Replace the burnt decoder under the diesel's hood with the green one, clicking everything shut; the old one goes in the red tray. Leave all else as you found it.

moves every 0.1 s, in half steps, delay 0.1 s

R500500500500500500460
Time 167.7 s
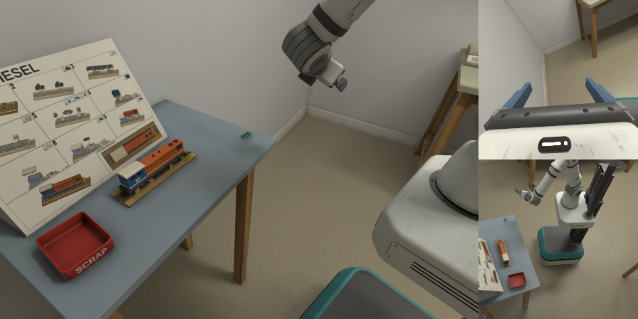C538 R553566423542549576574530440110e586466360

R500502498500504502460
R498508496498510506460
R492514492496518510460
R486520491496526512460
R480522489496532512466
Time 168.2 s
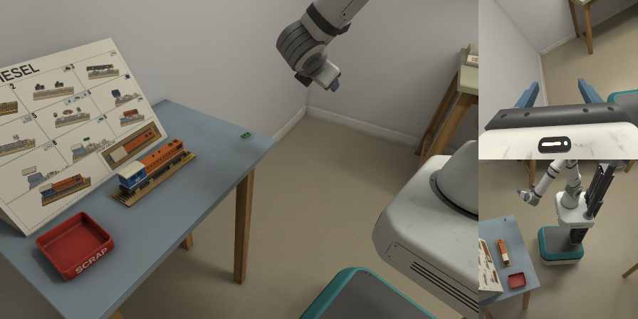C538 R551568422548554570564534431071e582467362

R472520489496536512500
R466518487496538512500
R459516485496540510500
R457516484496540508500
R455516484496538506500
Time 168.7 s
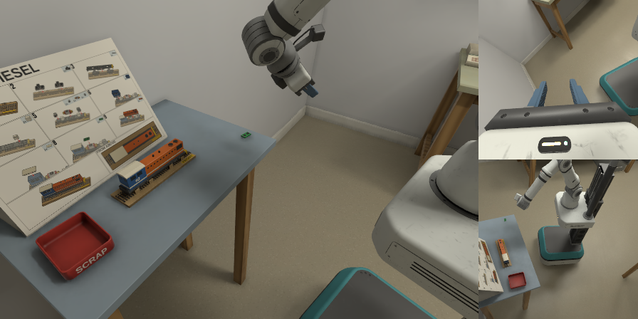C538 R542573418563561549533536413046e570474367

R455516482494538506500
R455516482494540506500
R457516482494540508500
R457516480494538508500
R459516477494538508500
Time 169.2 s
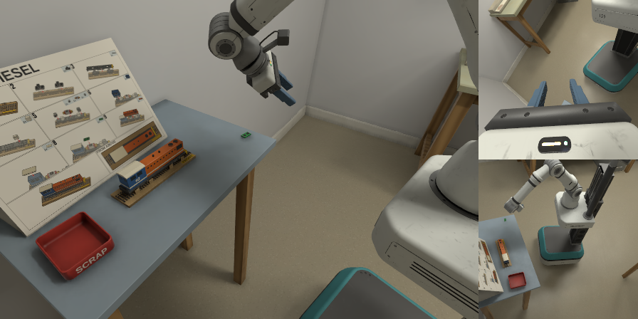C538 R530578413571567521498533405046e559484373

R459516479494538508500
R459516481496540508500
R459514481496540508500
R459514481496538508500
R459514483494538510500
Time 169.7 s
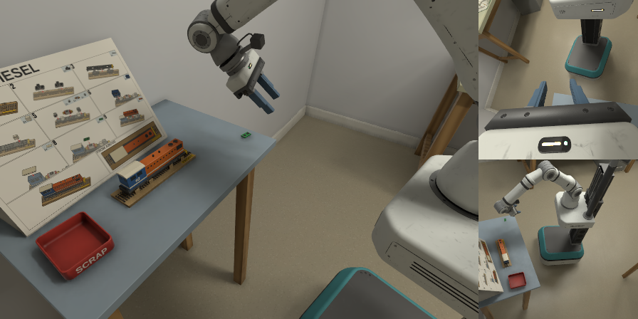C538 R519582408569572494463528411046e552492379

R459514485494540510500
R457514486496540508500
R457514486496540508500
R457514484496538508500
R457514486494538508500
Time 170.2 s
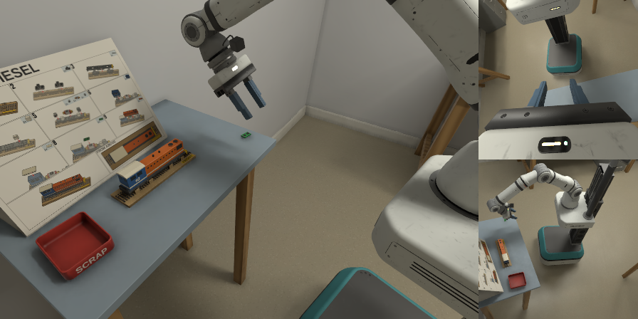C538 R508585404556576468432521429046e549498385

R455516486494540508500
R453518486494540508500
R451518486494540508500
R451518486494540506500
R449516486494540506500
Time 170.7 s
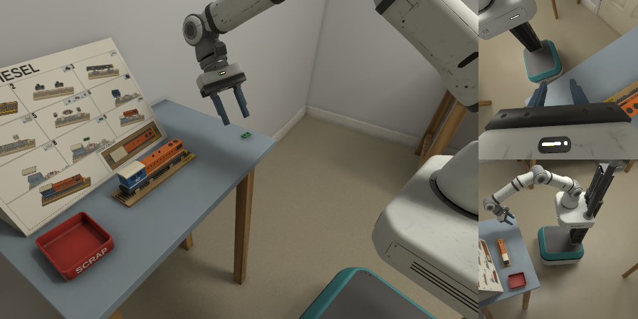C538 R496590400536577448411513457046e548504390

R449516486494540506500
R449514486494540506500
R448512488494540506500
R446512488494538506500
R446512490492538508500
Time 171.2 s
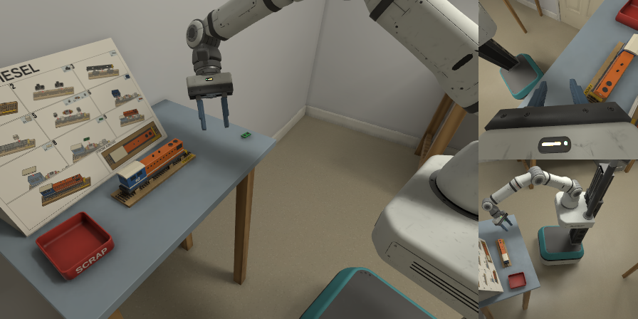C538 R482594397511576435401507491046e547507393

R446510490492540508500
R446506492492540506500
R446506492494540506500
R446506494494540506500
R448504496494540506500
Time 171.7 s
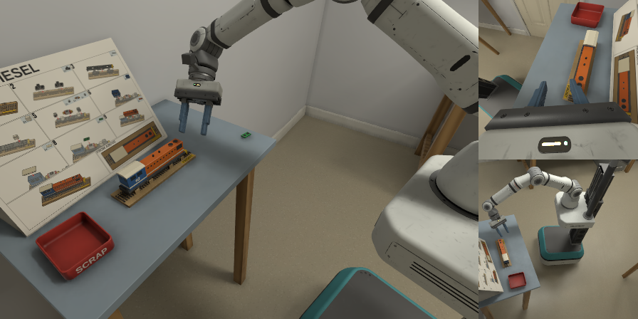C538 R467596395483571432403501526046e547507393

R450506496494538506500
R452510496494536504500
R460512493494530502500
R470514491496522502500
R482512493500512502500
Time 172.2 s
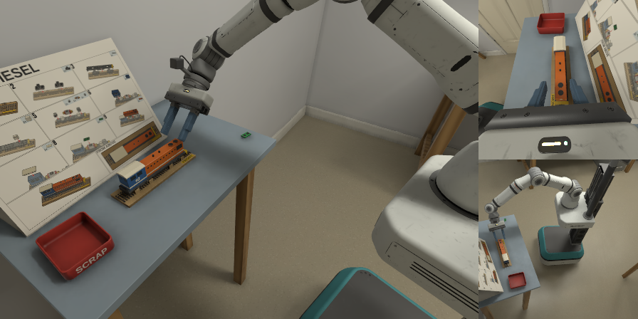C538 R456599393461567437415501552046e546508392

R492506494
hold
hold
R500500498500500500496
R495510486
R489522474500498500500
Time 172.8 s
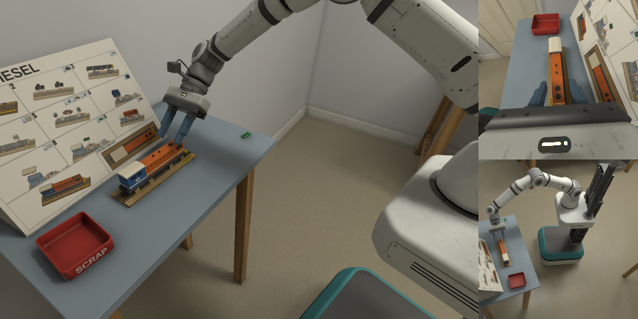C538 R455600392460567438416500554046e545508391

R481532465
R479534465
R483530471
R489520480
R496510492
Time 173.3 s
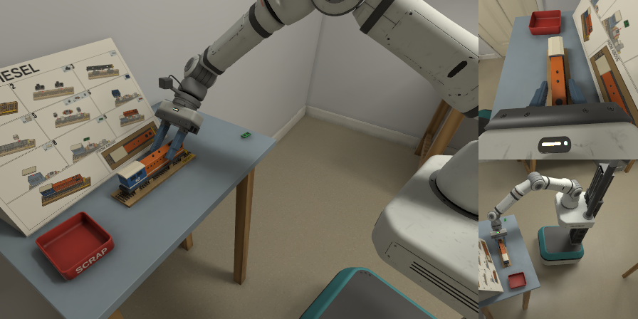C538 R450608384461567437415500553042e541513388

hold
R500498500
R500498500500500500460
R500500498500500500460
R500500500500500500460
R500500500500500500460
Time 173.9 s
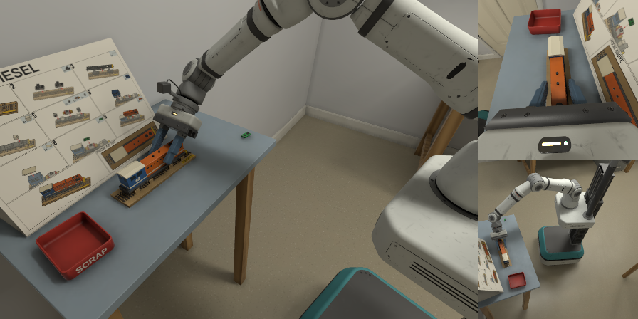C538 R450609384461567437415500553035e540513388

hold
hold
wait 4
R500496500
R502494500
R502490502
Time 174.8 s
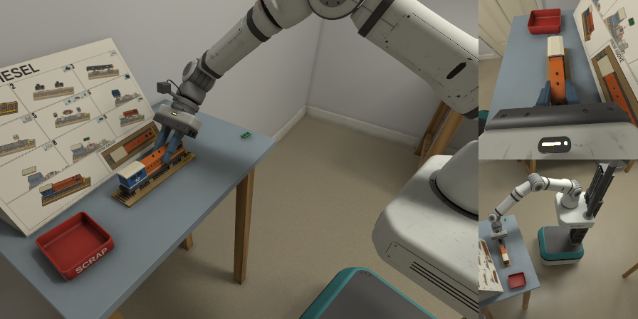C538 R450608384461567437415500553025e541513388

R502492502
R500486500
R500478500
R500472498
R500470500
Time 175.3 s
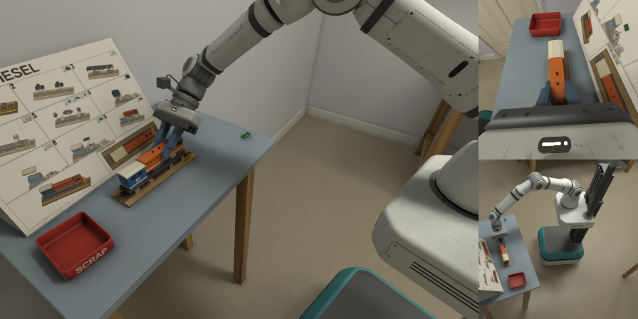C538 R450604384461567437415500553025e542510387

R502478500
hold
R500500500
hold
R500498500
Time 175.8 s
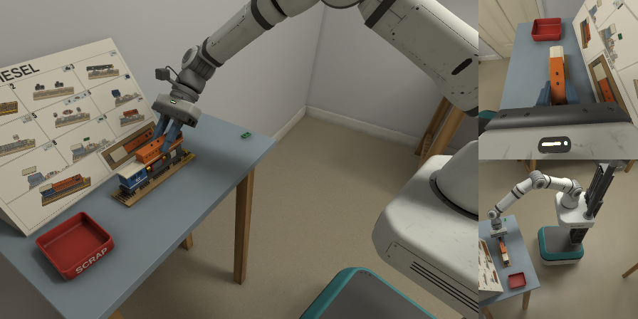C538 R450601384461567437415500553025e542509387

R502486500
R506474500
R524482497
R540500495
R547518484
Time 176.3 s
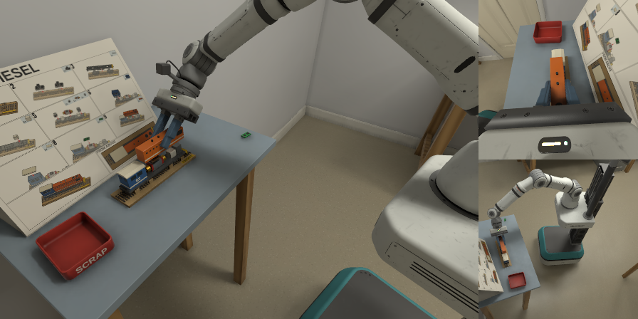C538 R453598384461567437415500553025e545504387

R547530472
R545546466
R541558468
R531558475
R521550483
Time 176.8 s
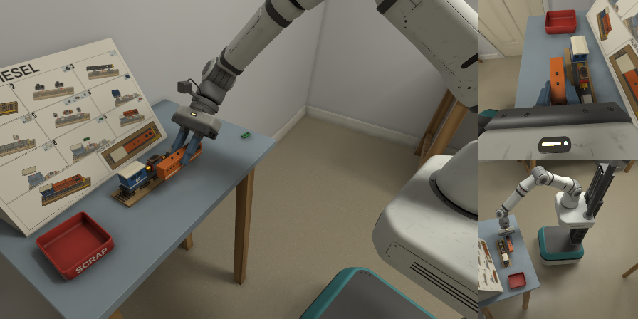C538 R465609377460567437415500553025e546503385

R512534492
R504522498500500500513
R500512500
R500504500
hold
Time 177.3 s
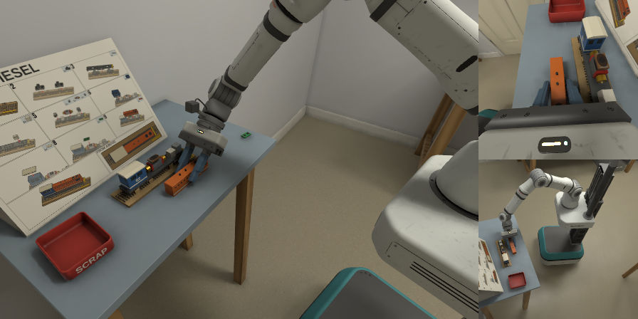C538 R466616375460567437415500553038e544505386

hold
hold
R500484500
R500468500
R500454500
R498452500500500500494
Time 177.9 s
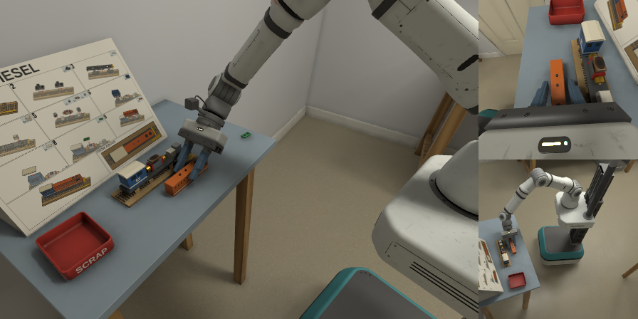C538 R466611375460567437415500553038e546502385

R486454503
R472460507
R454462514
R443466520
R439470522
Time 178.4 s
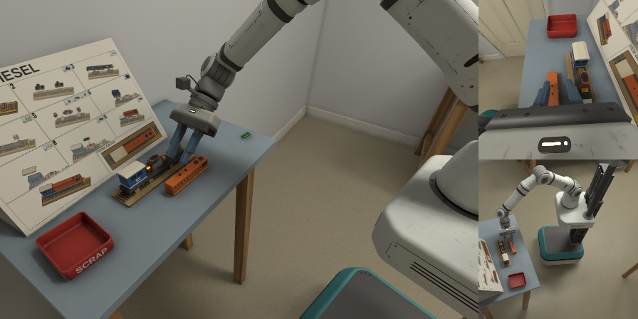C538 R459600377461567437415500553032e546501384

R443478520
R459490516
R476504509
hold
hold
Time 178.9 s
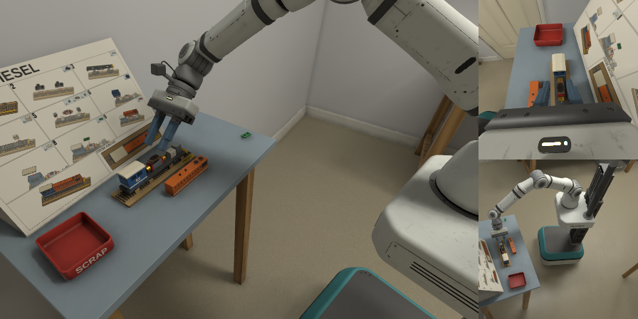C538 R449598381461567437415500553032e543508385

R500498500
hold
R500502500
R498508496
R496516492
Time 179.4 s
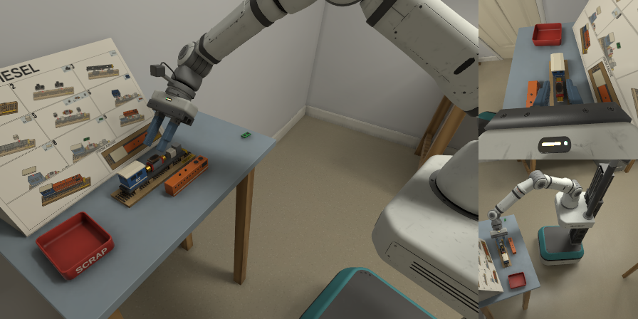C538 R448598381461567437415500553032e542508385

R494522492
R496524494
R498520496
R500514496
R500508498
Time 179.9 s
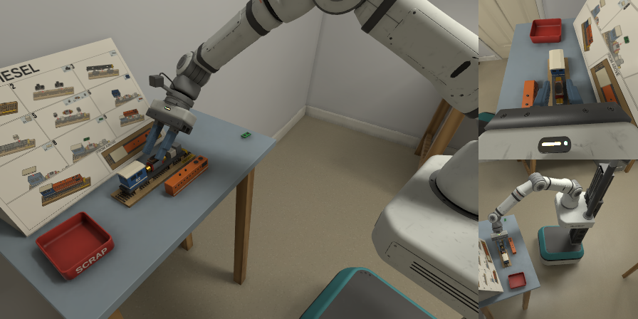C538 R447604380461567437415500553032e540511385

hold
hold
R500498500500500500468
hold
hold
hold
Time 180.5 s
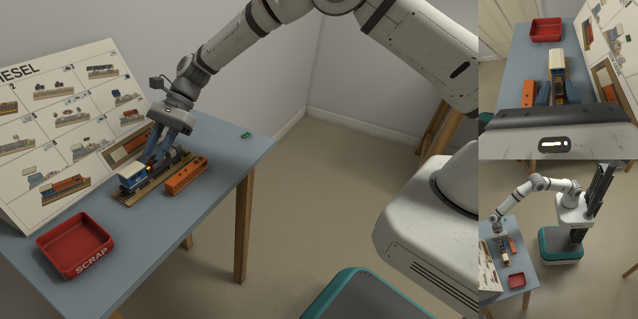C538 R447604380461567437415500553020e540511385

hold
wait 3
R502496500
R502490500
R500482500
R500480500
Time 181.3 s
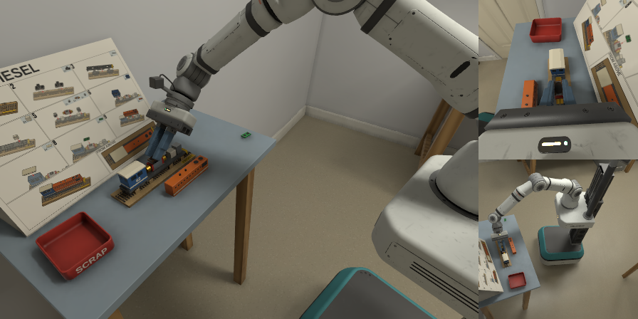C538 R448603380461567437415500553016e541510385

R500486500
hold
hold
hold
R498486494500502500500
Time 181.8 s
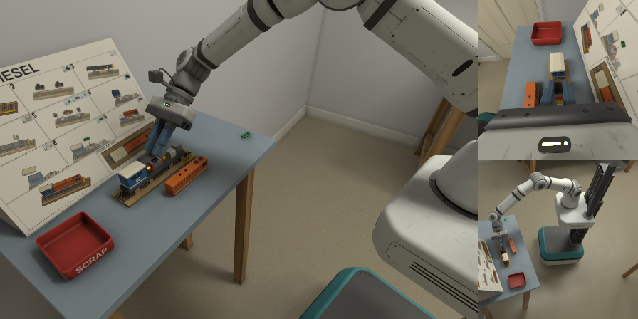C538 R447601380461567437415500553016e541509385

R493474486
R483472467500502500500
R472482447500504500500
R463494425500508500500
R459498411500510500500
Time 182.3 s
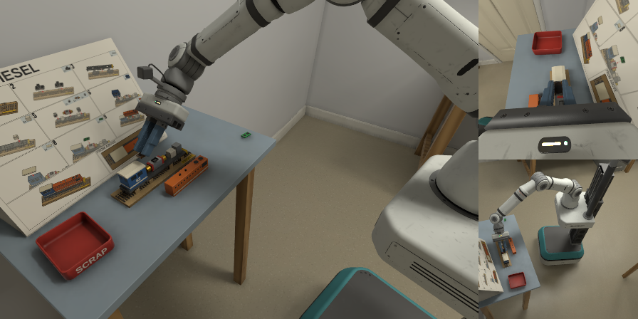C538 R442596369458567439417500556016e540506378

R456502406500510500500
R457504408500508500500
R457514408500508500500
R459522409500510502500
R461526409500510502500
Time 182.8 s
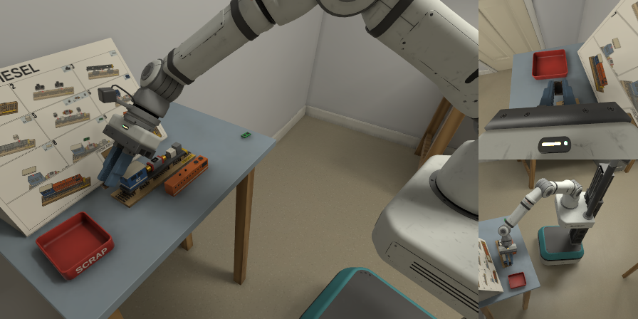C538 R430599345454567442422500563016e535509365

R461522411500510500500
R463516417500508500500
R467514427500508502500
R480516451498506502500
R489520472
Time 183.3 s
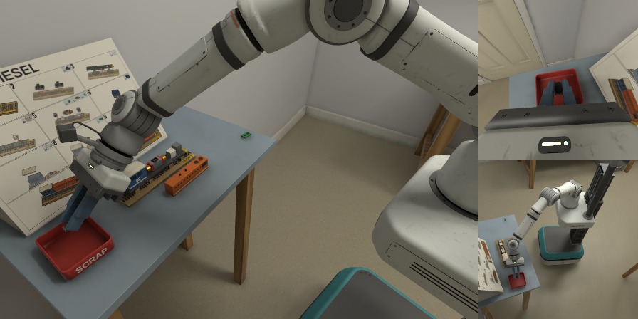C538 R422604325449567446427500568016e531515353

hold
R500504498
hold
R500500500
R498502500
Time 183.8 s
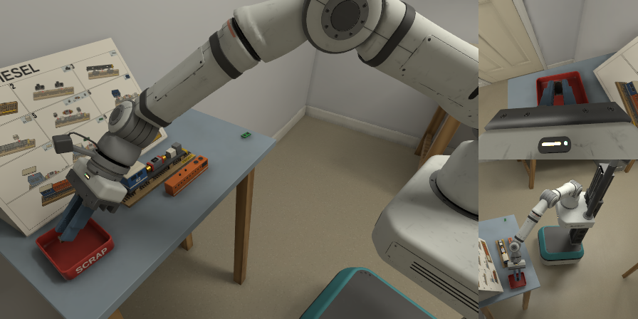C538 R421606324449567446427500569016e530517353

R500514500
R498526500
R496538500
R496540500
R500532500
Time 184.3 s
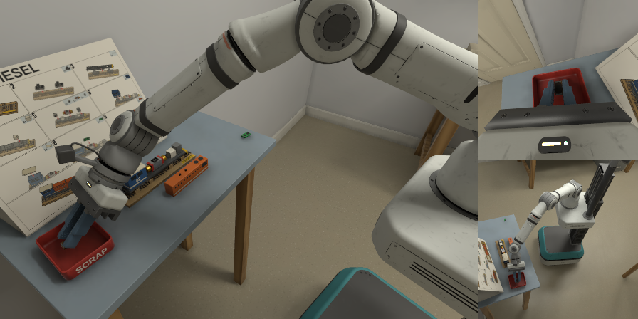C538 R420613324449567446427500568016e528522353

R500520500500500500511
R500508500
hold
hold
hold
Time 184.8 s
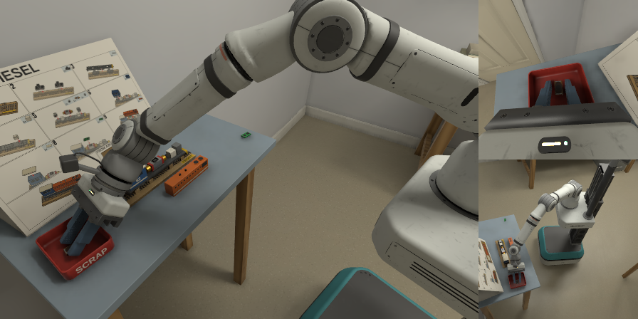C538 R420616324449567446427500568027e527524353

hold
R500500500
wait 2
R500484500
R502466502
R515450517
R529448537
R546450560500498498500
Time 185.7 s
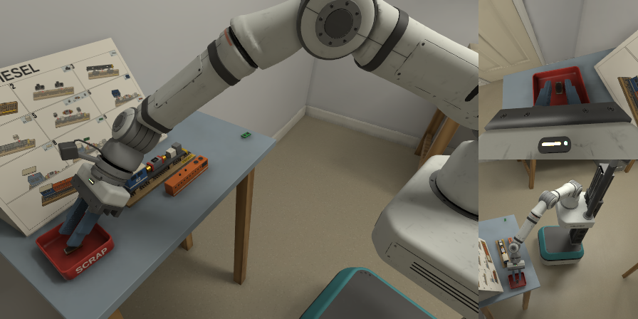C538 R423607328449567446427500568027e530516355

R559458574500498498505
R567466582500496498500
R571472583
R571478585
R571482585
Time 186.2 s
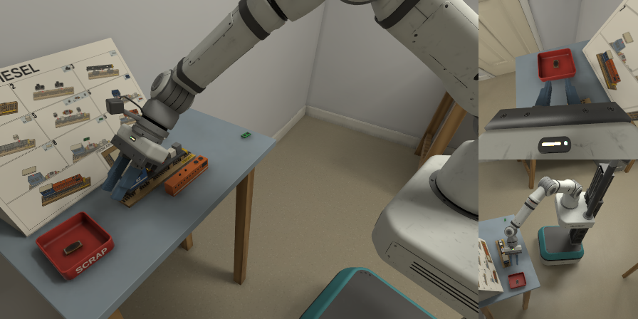C538 R440598348451567445426501567027e541501366

R569488585502498498500
R569492587
R567498590502498496500
R567504590
R567510590502500498500
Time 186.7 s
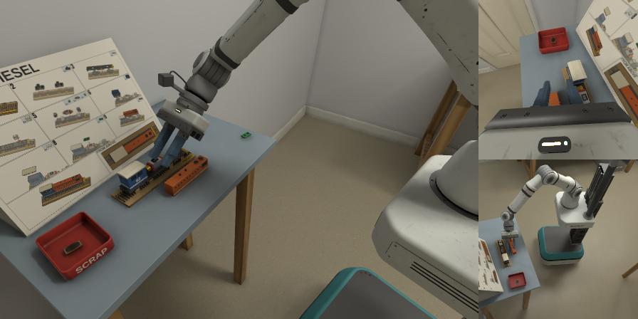C538 R458597371452568445425501566032e550494378

R567514588502500498500
R567518588502500496500
R567522586
R569524584502502498500
R569524584
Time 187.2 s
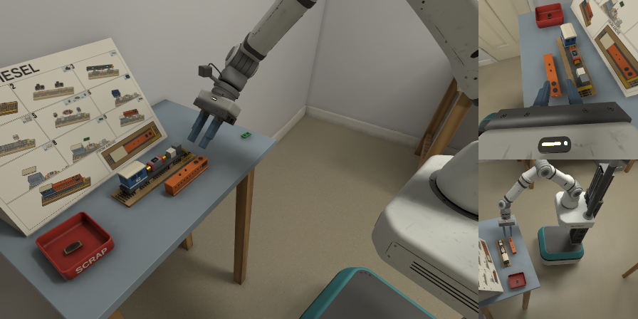C538 R476602394453570446426502567032e558493391

R571522583
R571520583502500500500
R571514585502502500500
R571508583502502500500
R569508579
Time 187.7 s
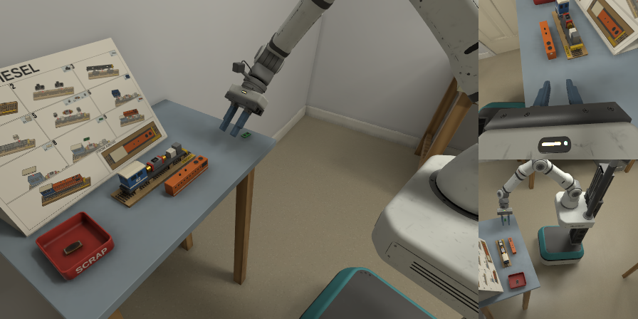C538 R495606416452570448427501568032e567494404

R563510572502502500500
R546516550
R527520529
R510516512
hold
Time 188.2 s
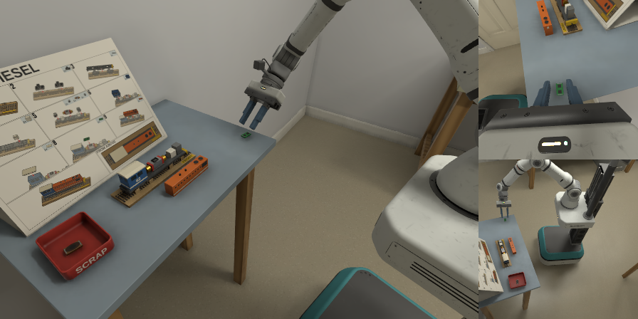C538 R505610428451571448427500569032e571497411

hold
hold
hold
R498508496
R496518494502498500500
R494524494
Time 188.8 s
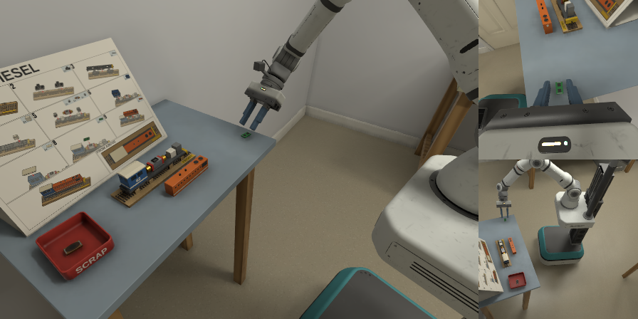C538 R505611428452571449427500569032e571498411

R494522496500498500500
R496520496
R498516498
R500508500
hold
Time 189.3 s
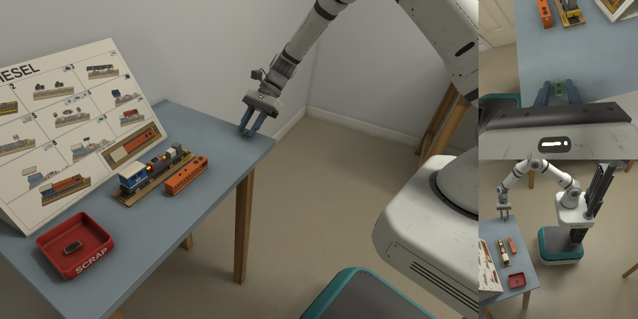C538 R504616427452571448426500568032e569501413

hold
R500500500500500500468
hold
hold
hold
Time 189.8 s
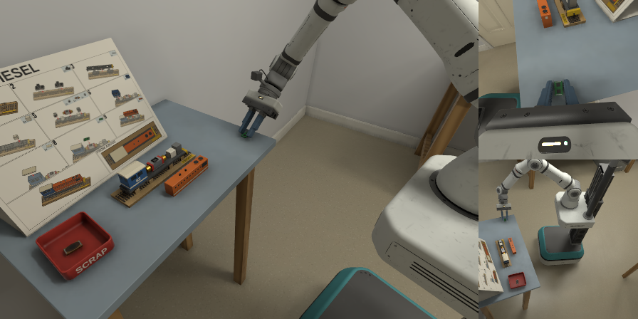C538 R504616427452571448426500568017e569501413

hold
hold
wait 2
R498484498
R492468494
R475466481500498500500
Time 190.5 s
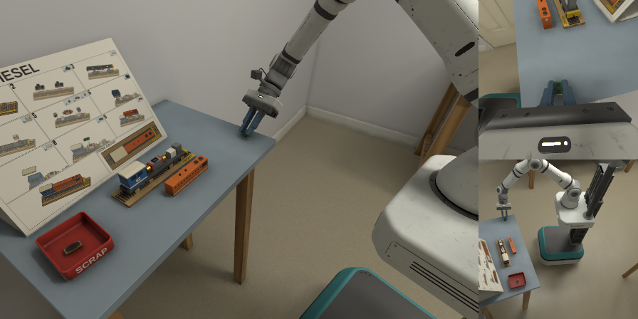C538 R503613426452571448426500568016e569499411

R457472464500494500500
R434482446500492500500
R422484437500494500500
R417478431500494500500
R417470433500492500500
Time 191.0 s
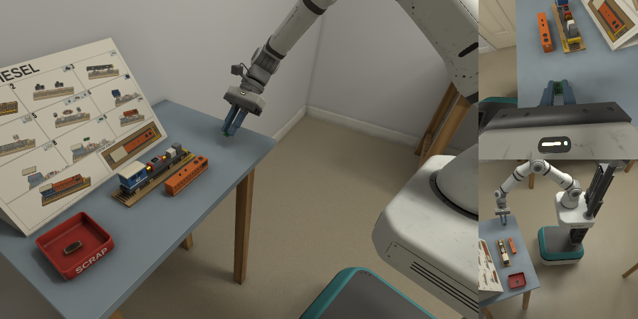C538 R487608413456571446423500564016e561498402

R417468433498492500500
R417472431498494502500
R417478429500494502500
R417482429500492502500
R417484429500492500500
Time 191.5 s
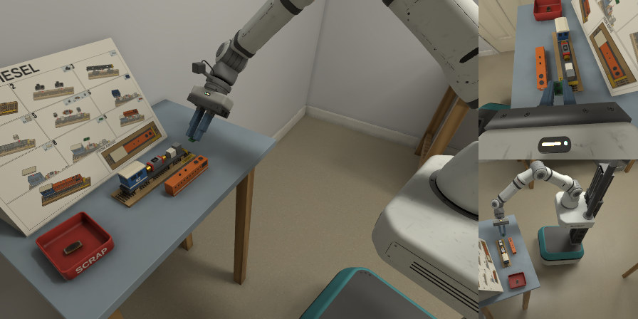C538 R465601395459571443418500558016e551501391

R419484431500494500500
R430486437500494502500
R442494446
R463510467
R481520485
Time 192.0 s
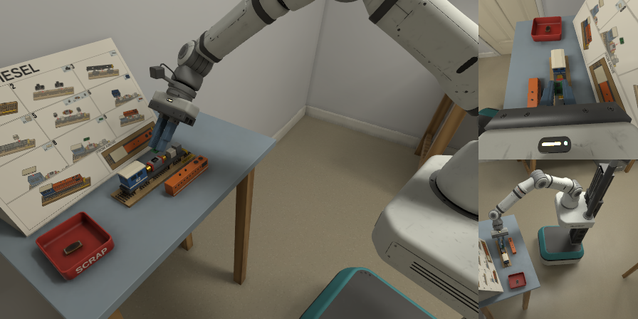C538 R448600380462571441416500554016e542507383

R496518494498498500500
hold
R500500500500500500500
hold
hold
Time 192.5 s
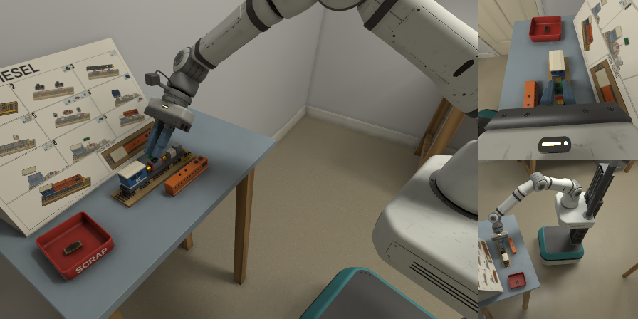C538 R447602379462571440416500554016e541509384

R502502502
R502506502
R500508500
R500508500
R500508500
R500508500
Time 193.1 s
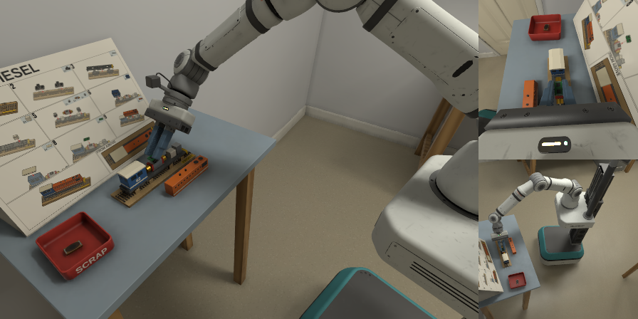C538 R447604380462571440416500554016e540510384

R500510500
R502514500
R500520500
R500524500
hold
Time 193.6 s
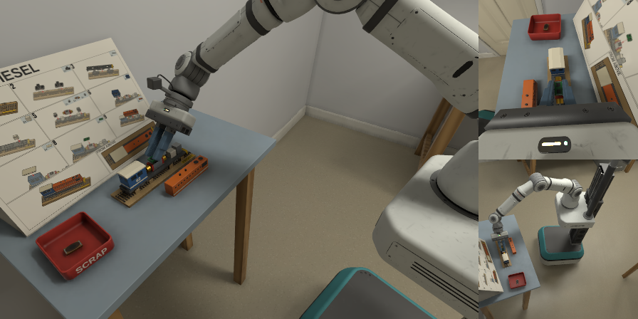C538 R447604380461570440416499554016e540511384

hold
hold
R502514500
R502508500
R500502500
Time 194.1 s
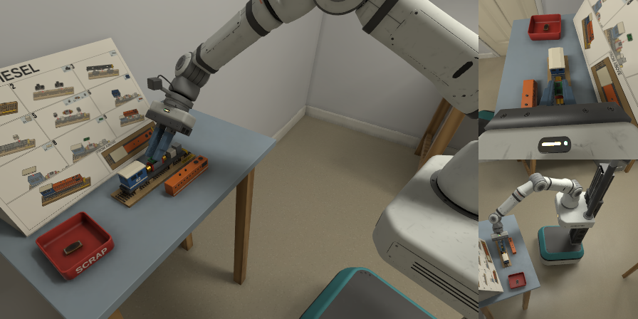C538 R447604379461570440416500554016e540510384

R500496500
hold
hold
hold
R502498500
R502500500500500500511
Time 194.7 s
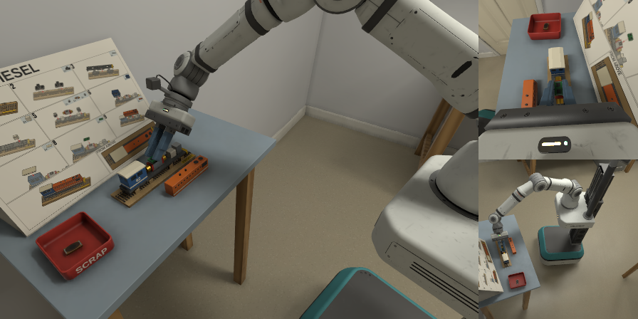C538 R447604379462571440416500554016e540510384

hold
hold
hold
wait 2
R500482500
R504468502500500500515
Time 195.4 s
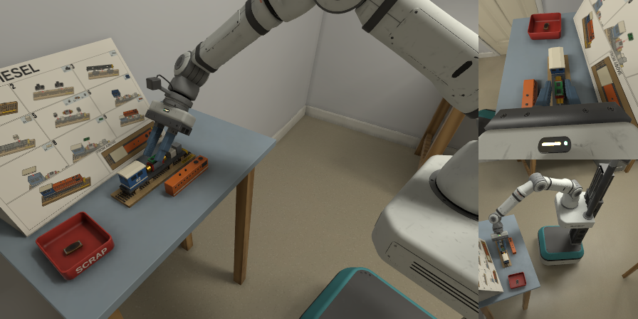C538 R447604379462571440416500554027e541509384

R524472505
R546488508
R564502512498498502500
R575508513
R581516517498500500500
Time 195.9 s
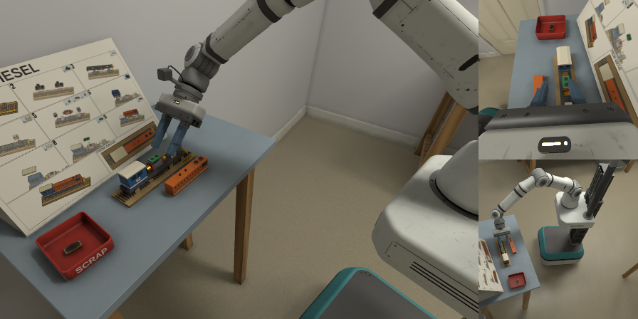C538 R458600381462570440415500553042e547501385

R577520515498500500500
R554524508
R530524499
R512516498
hold
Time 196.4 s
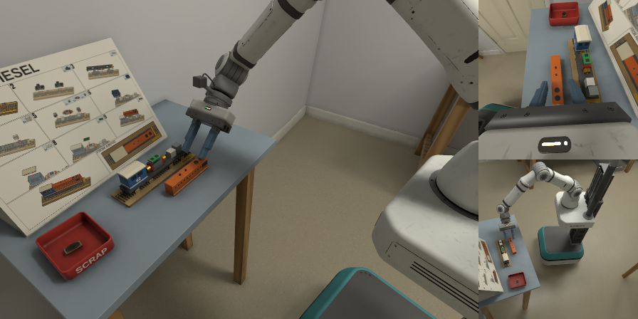C538 R472606383461569439416500554042e551498388

hold
hold
R494512488
R487526476
R481538467
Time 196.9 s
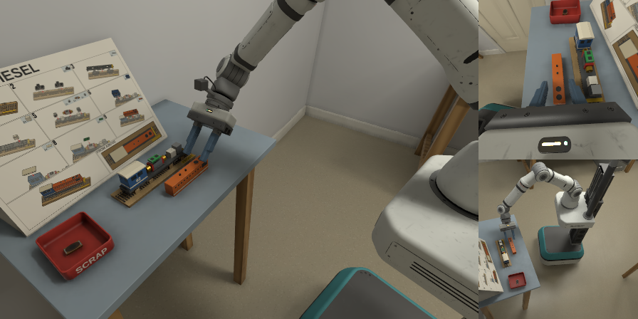C538 R471607382461569439415500553042e549500387

R479538467
R483530473
R489522480
R496510490
hold
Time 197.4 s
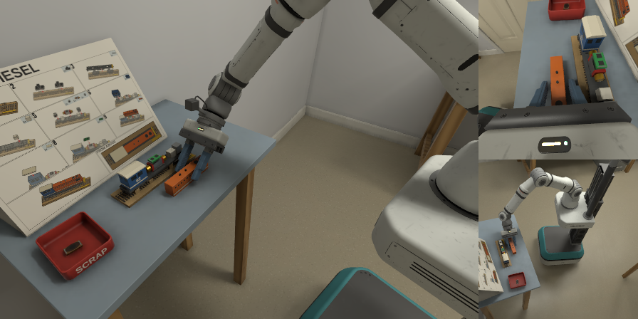C538 R467615375462569439415500553042e545504385

R500500500
R500500500500500500460
R500500500500500500460
R500498500500500500462
hold
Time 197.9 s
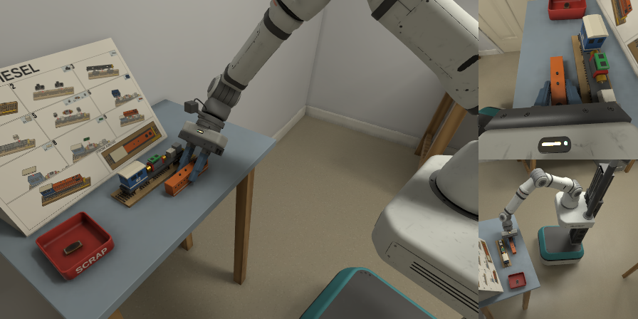C538 R467615375461569439415500553026e545504385

hold
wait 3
R500484500
R496466504
R485450515
R469444523
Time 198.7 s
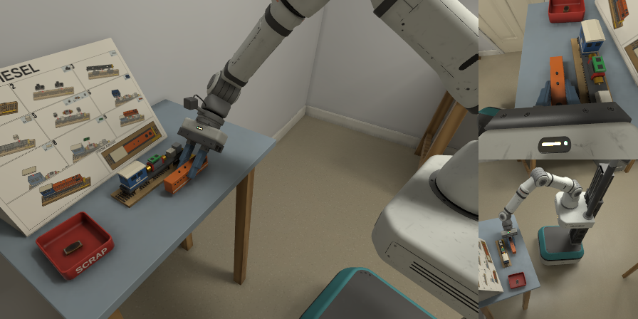C538 R466611376462569439415500553025e546502385

R461444529
R459444530
R455452528
R449466526500502500500
R458490514
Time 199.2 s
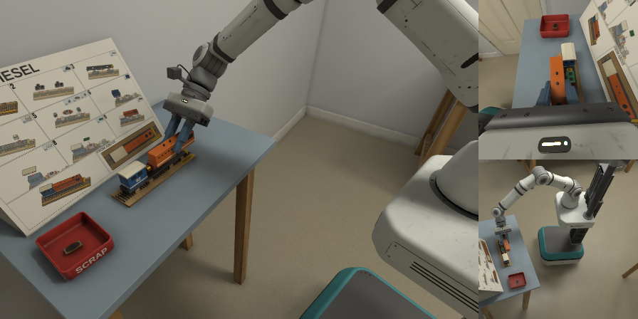C538 R456597383462570439415500553025e546503386

R474506503
R488508496
hold
hold
hold
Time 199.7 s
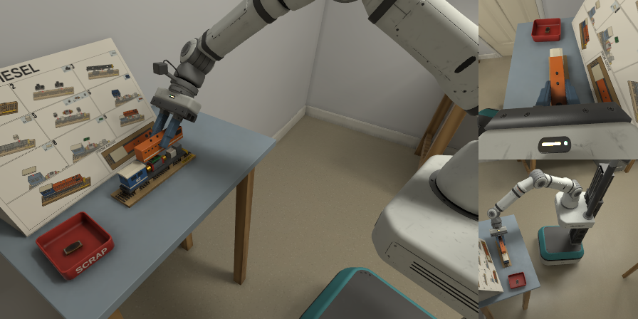C538 R450598384461570439416500554025e544506386

R500510500
R500520500
R500528498
R500530498
R500528498
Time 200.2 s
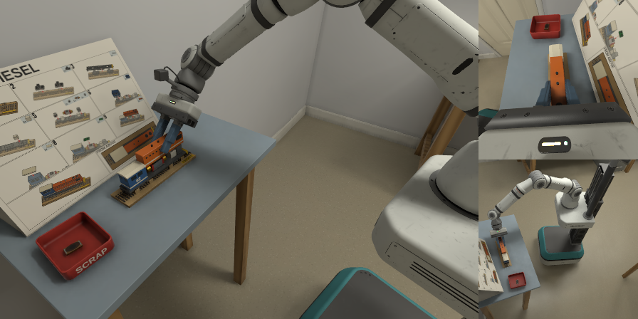C538 R450603384461569439416500554025e542509387

R500526500
R500518500
R500512500
R500508498
R500510498
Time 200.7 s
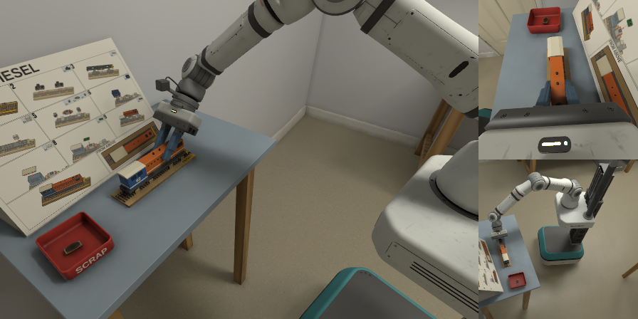C538 R450608384461569439416500554025e541512387

R500510498
R500512500
R500514500
R500516500
R500518500
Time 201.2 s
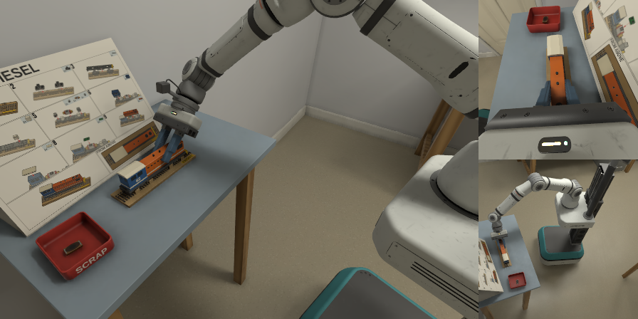C538 R450608384461569439416500554025e540513387

hold
hold
R500522500
R500526500
hold
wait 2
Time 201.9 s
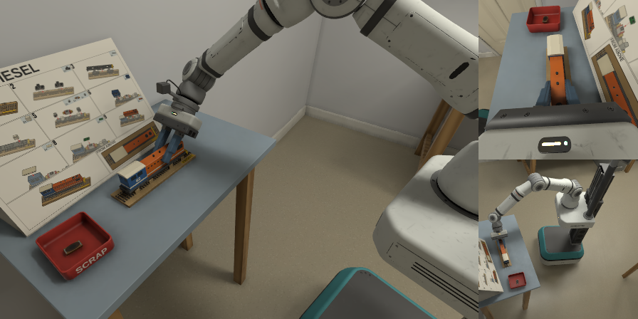C538 R450609384461569439416500554025e540513388

R500516500
R502506500
R502500500
R502496500
hold
hold
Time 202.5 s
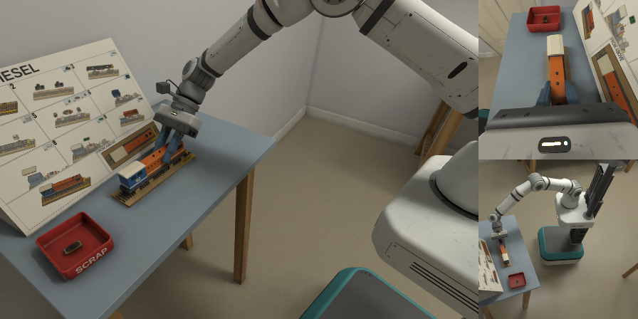C538 R450609384461569439416500554025e541512387

hold
R500498500
R500500500500500500515
hold
hold
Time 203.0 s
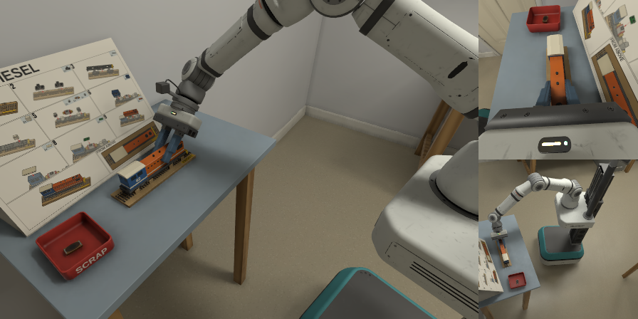C538 R450608384461569439416500554033e541512387

hold
R502498500
R502482502
R504464506500500500540
R506448510500500500540
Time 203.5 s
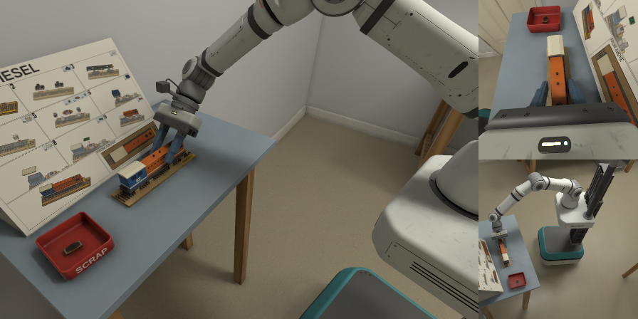C538 R450606384461569439416500554040e542510387

R510440512500500500540
R526432509500500500540
R544424506500500500534
R560426502
R566436498
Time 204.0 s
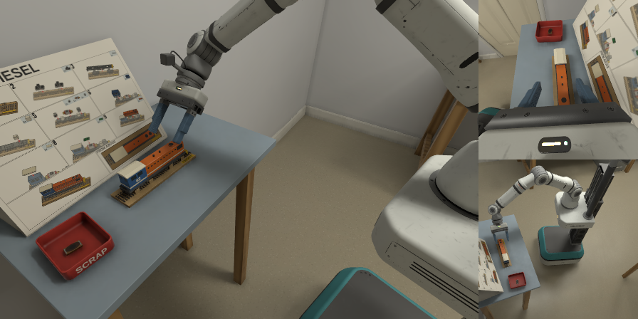C538 R457589386461569440416500554079e552496385

R556452496
R540468497
R520486499
R506496500
hold
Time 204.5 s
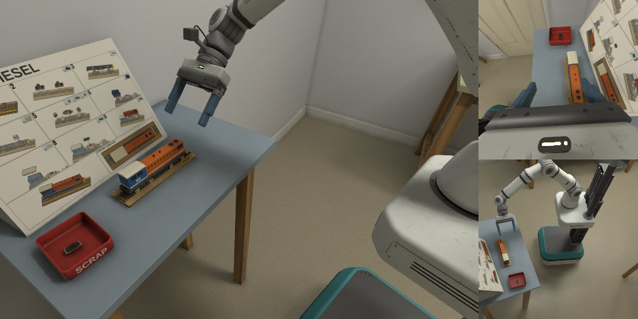C538 R468580386461569440416500554090e559488384

hold
hold
hold
hold
hold
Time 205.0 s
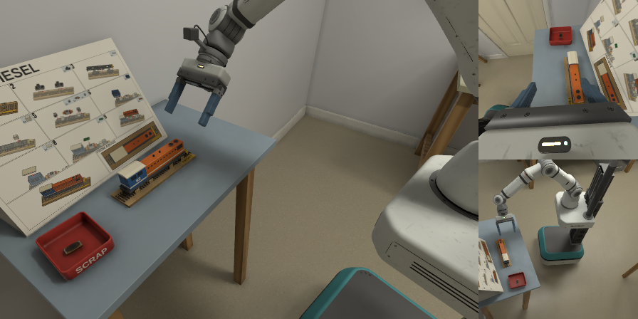C538 R468580386461570439416500554090e559488384

hold
hold
hold
hold
hold
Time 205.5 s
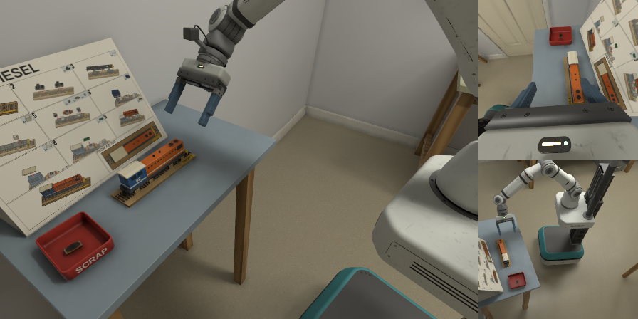C538 R468580386461570439416500554090e559488384

done
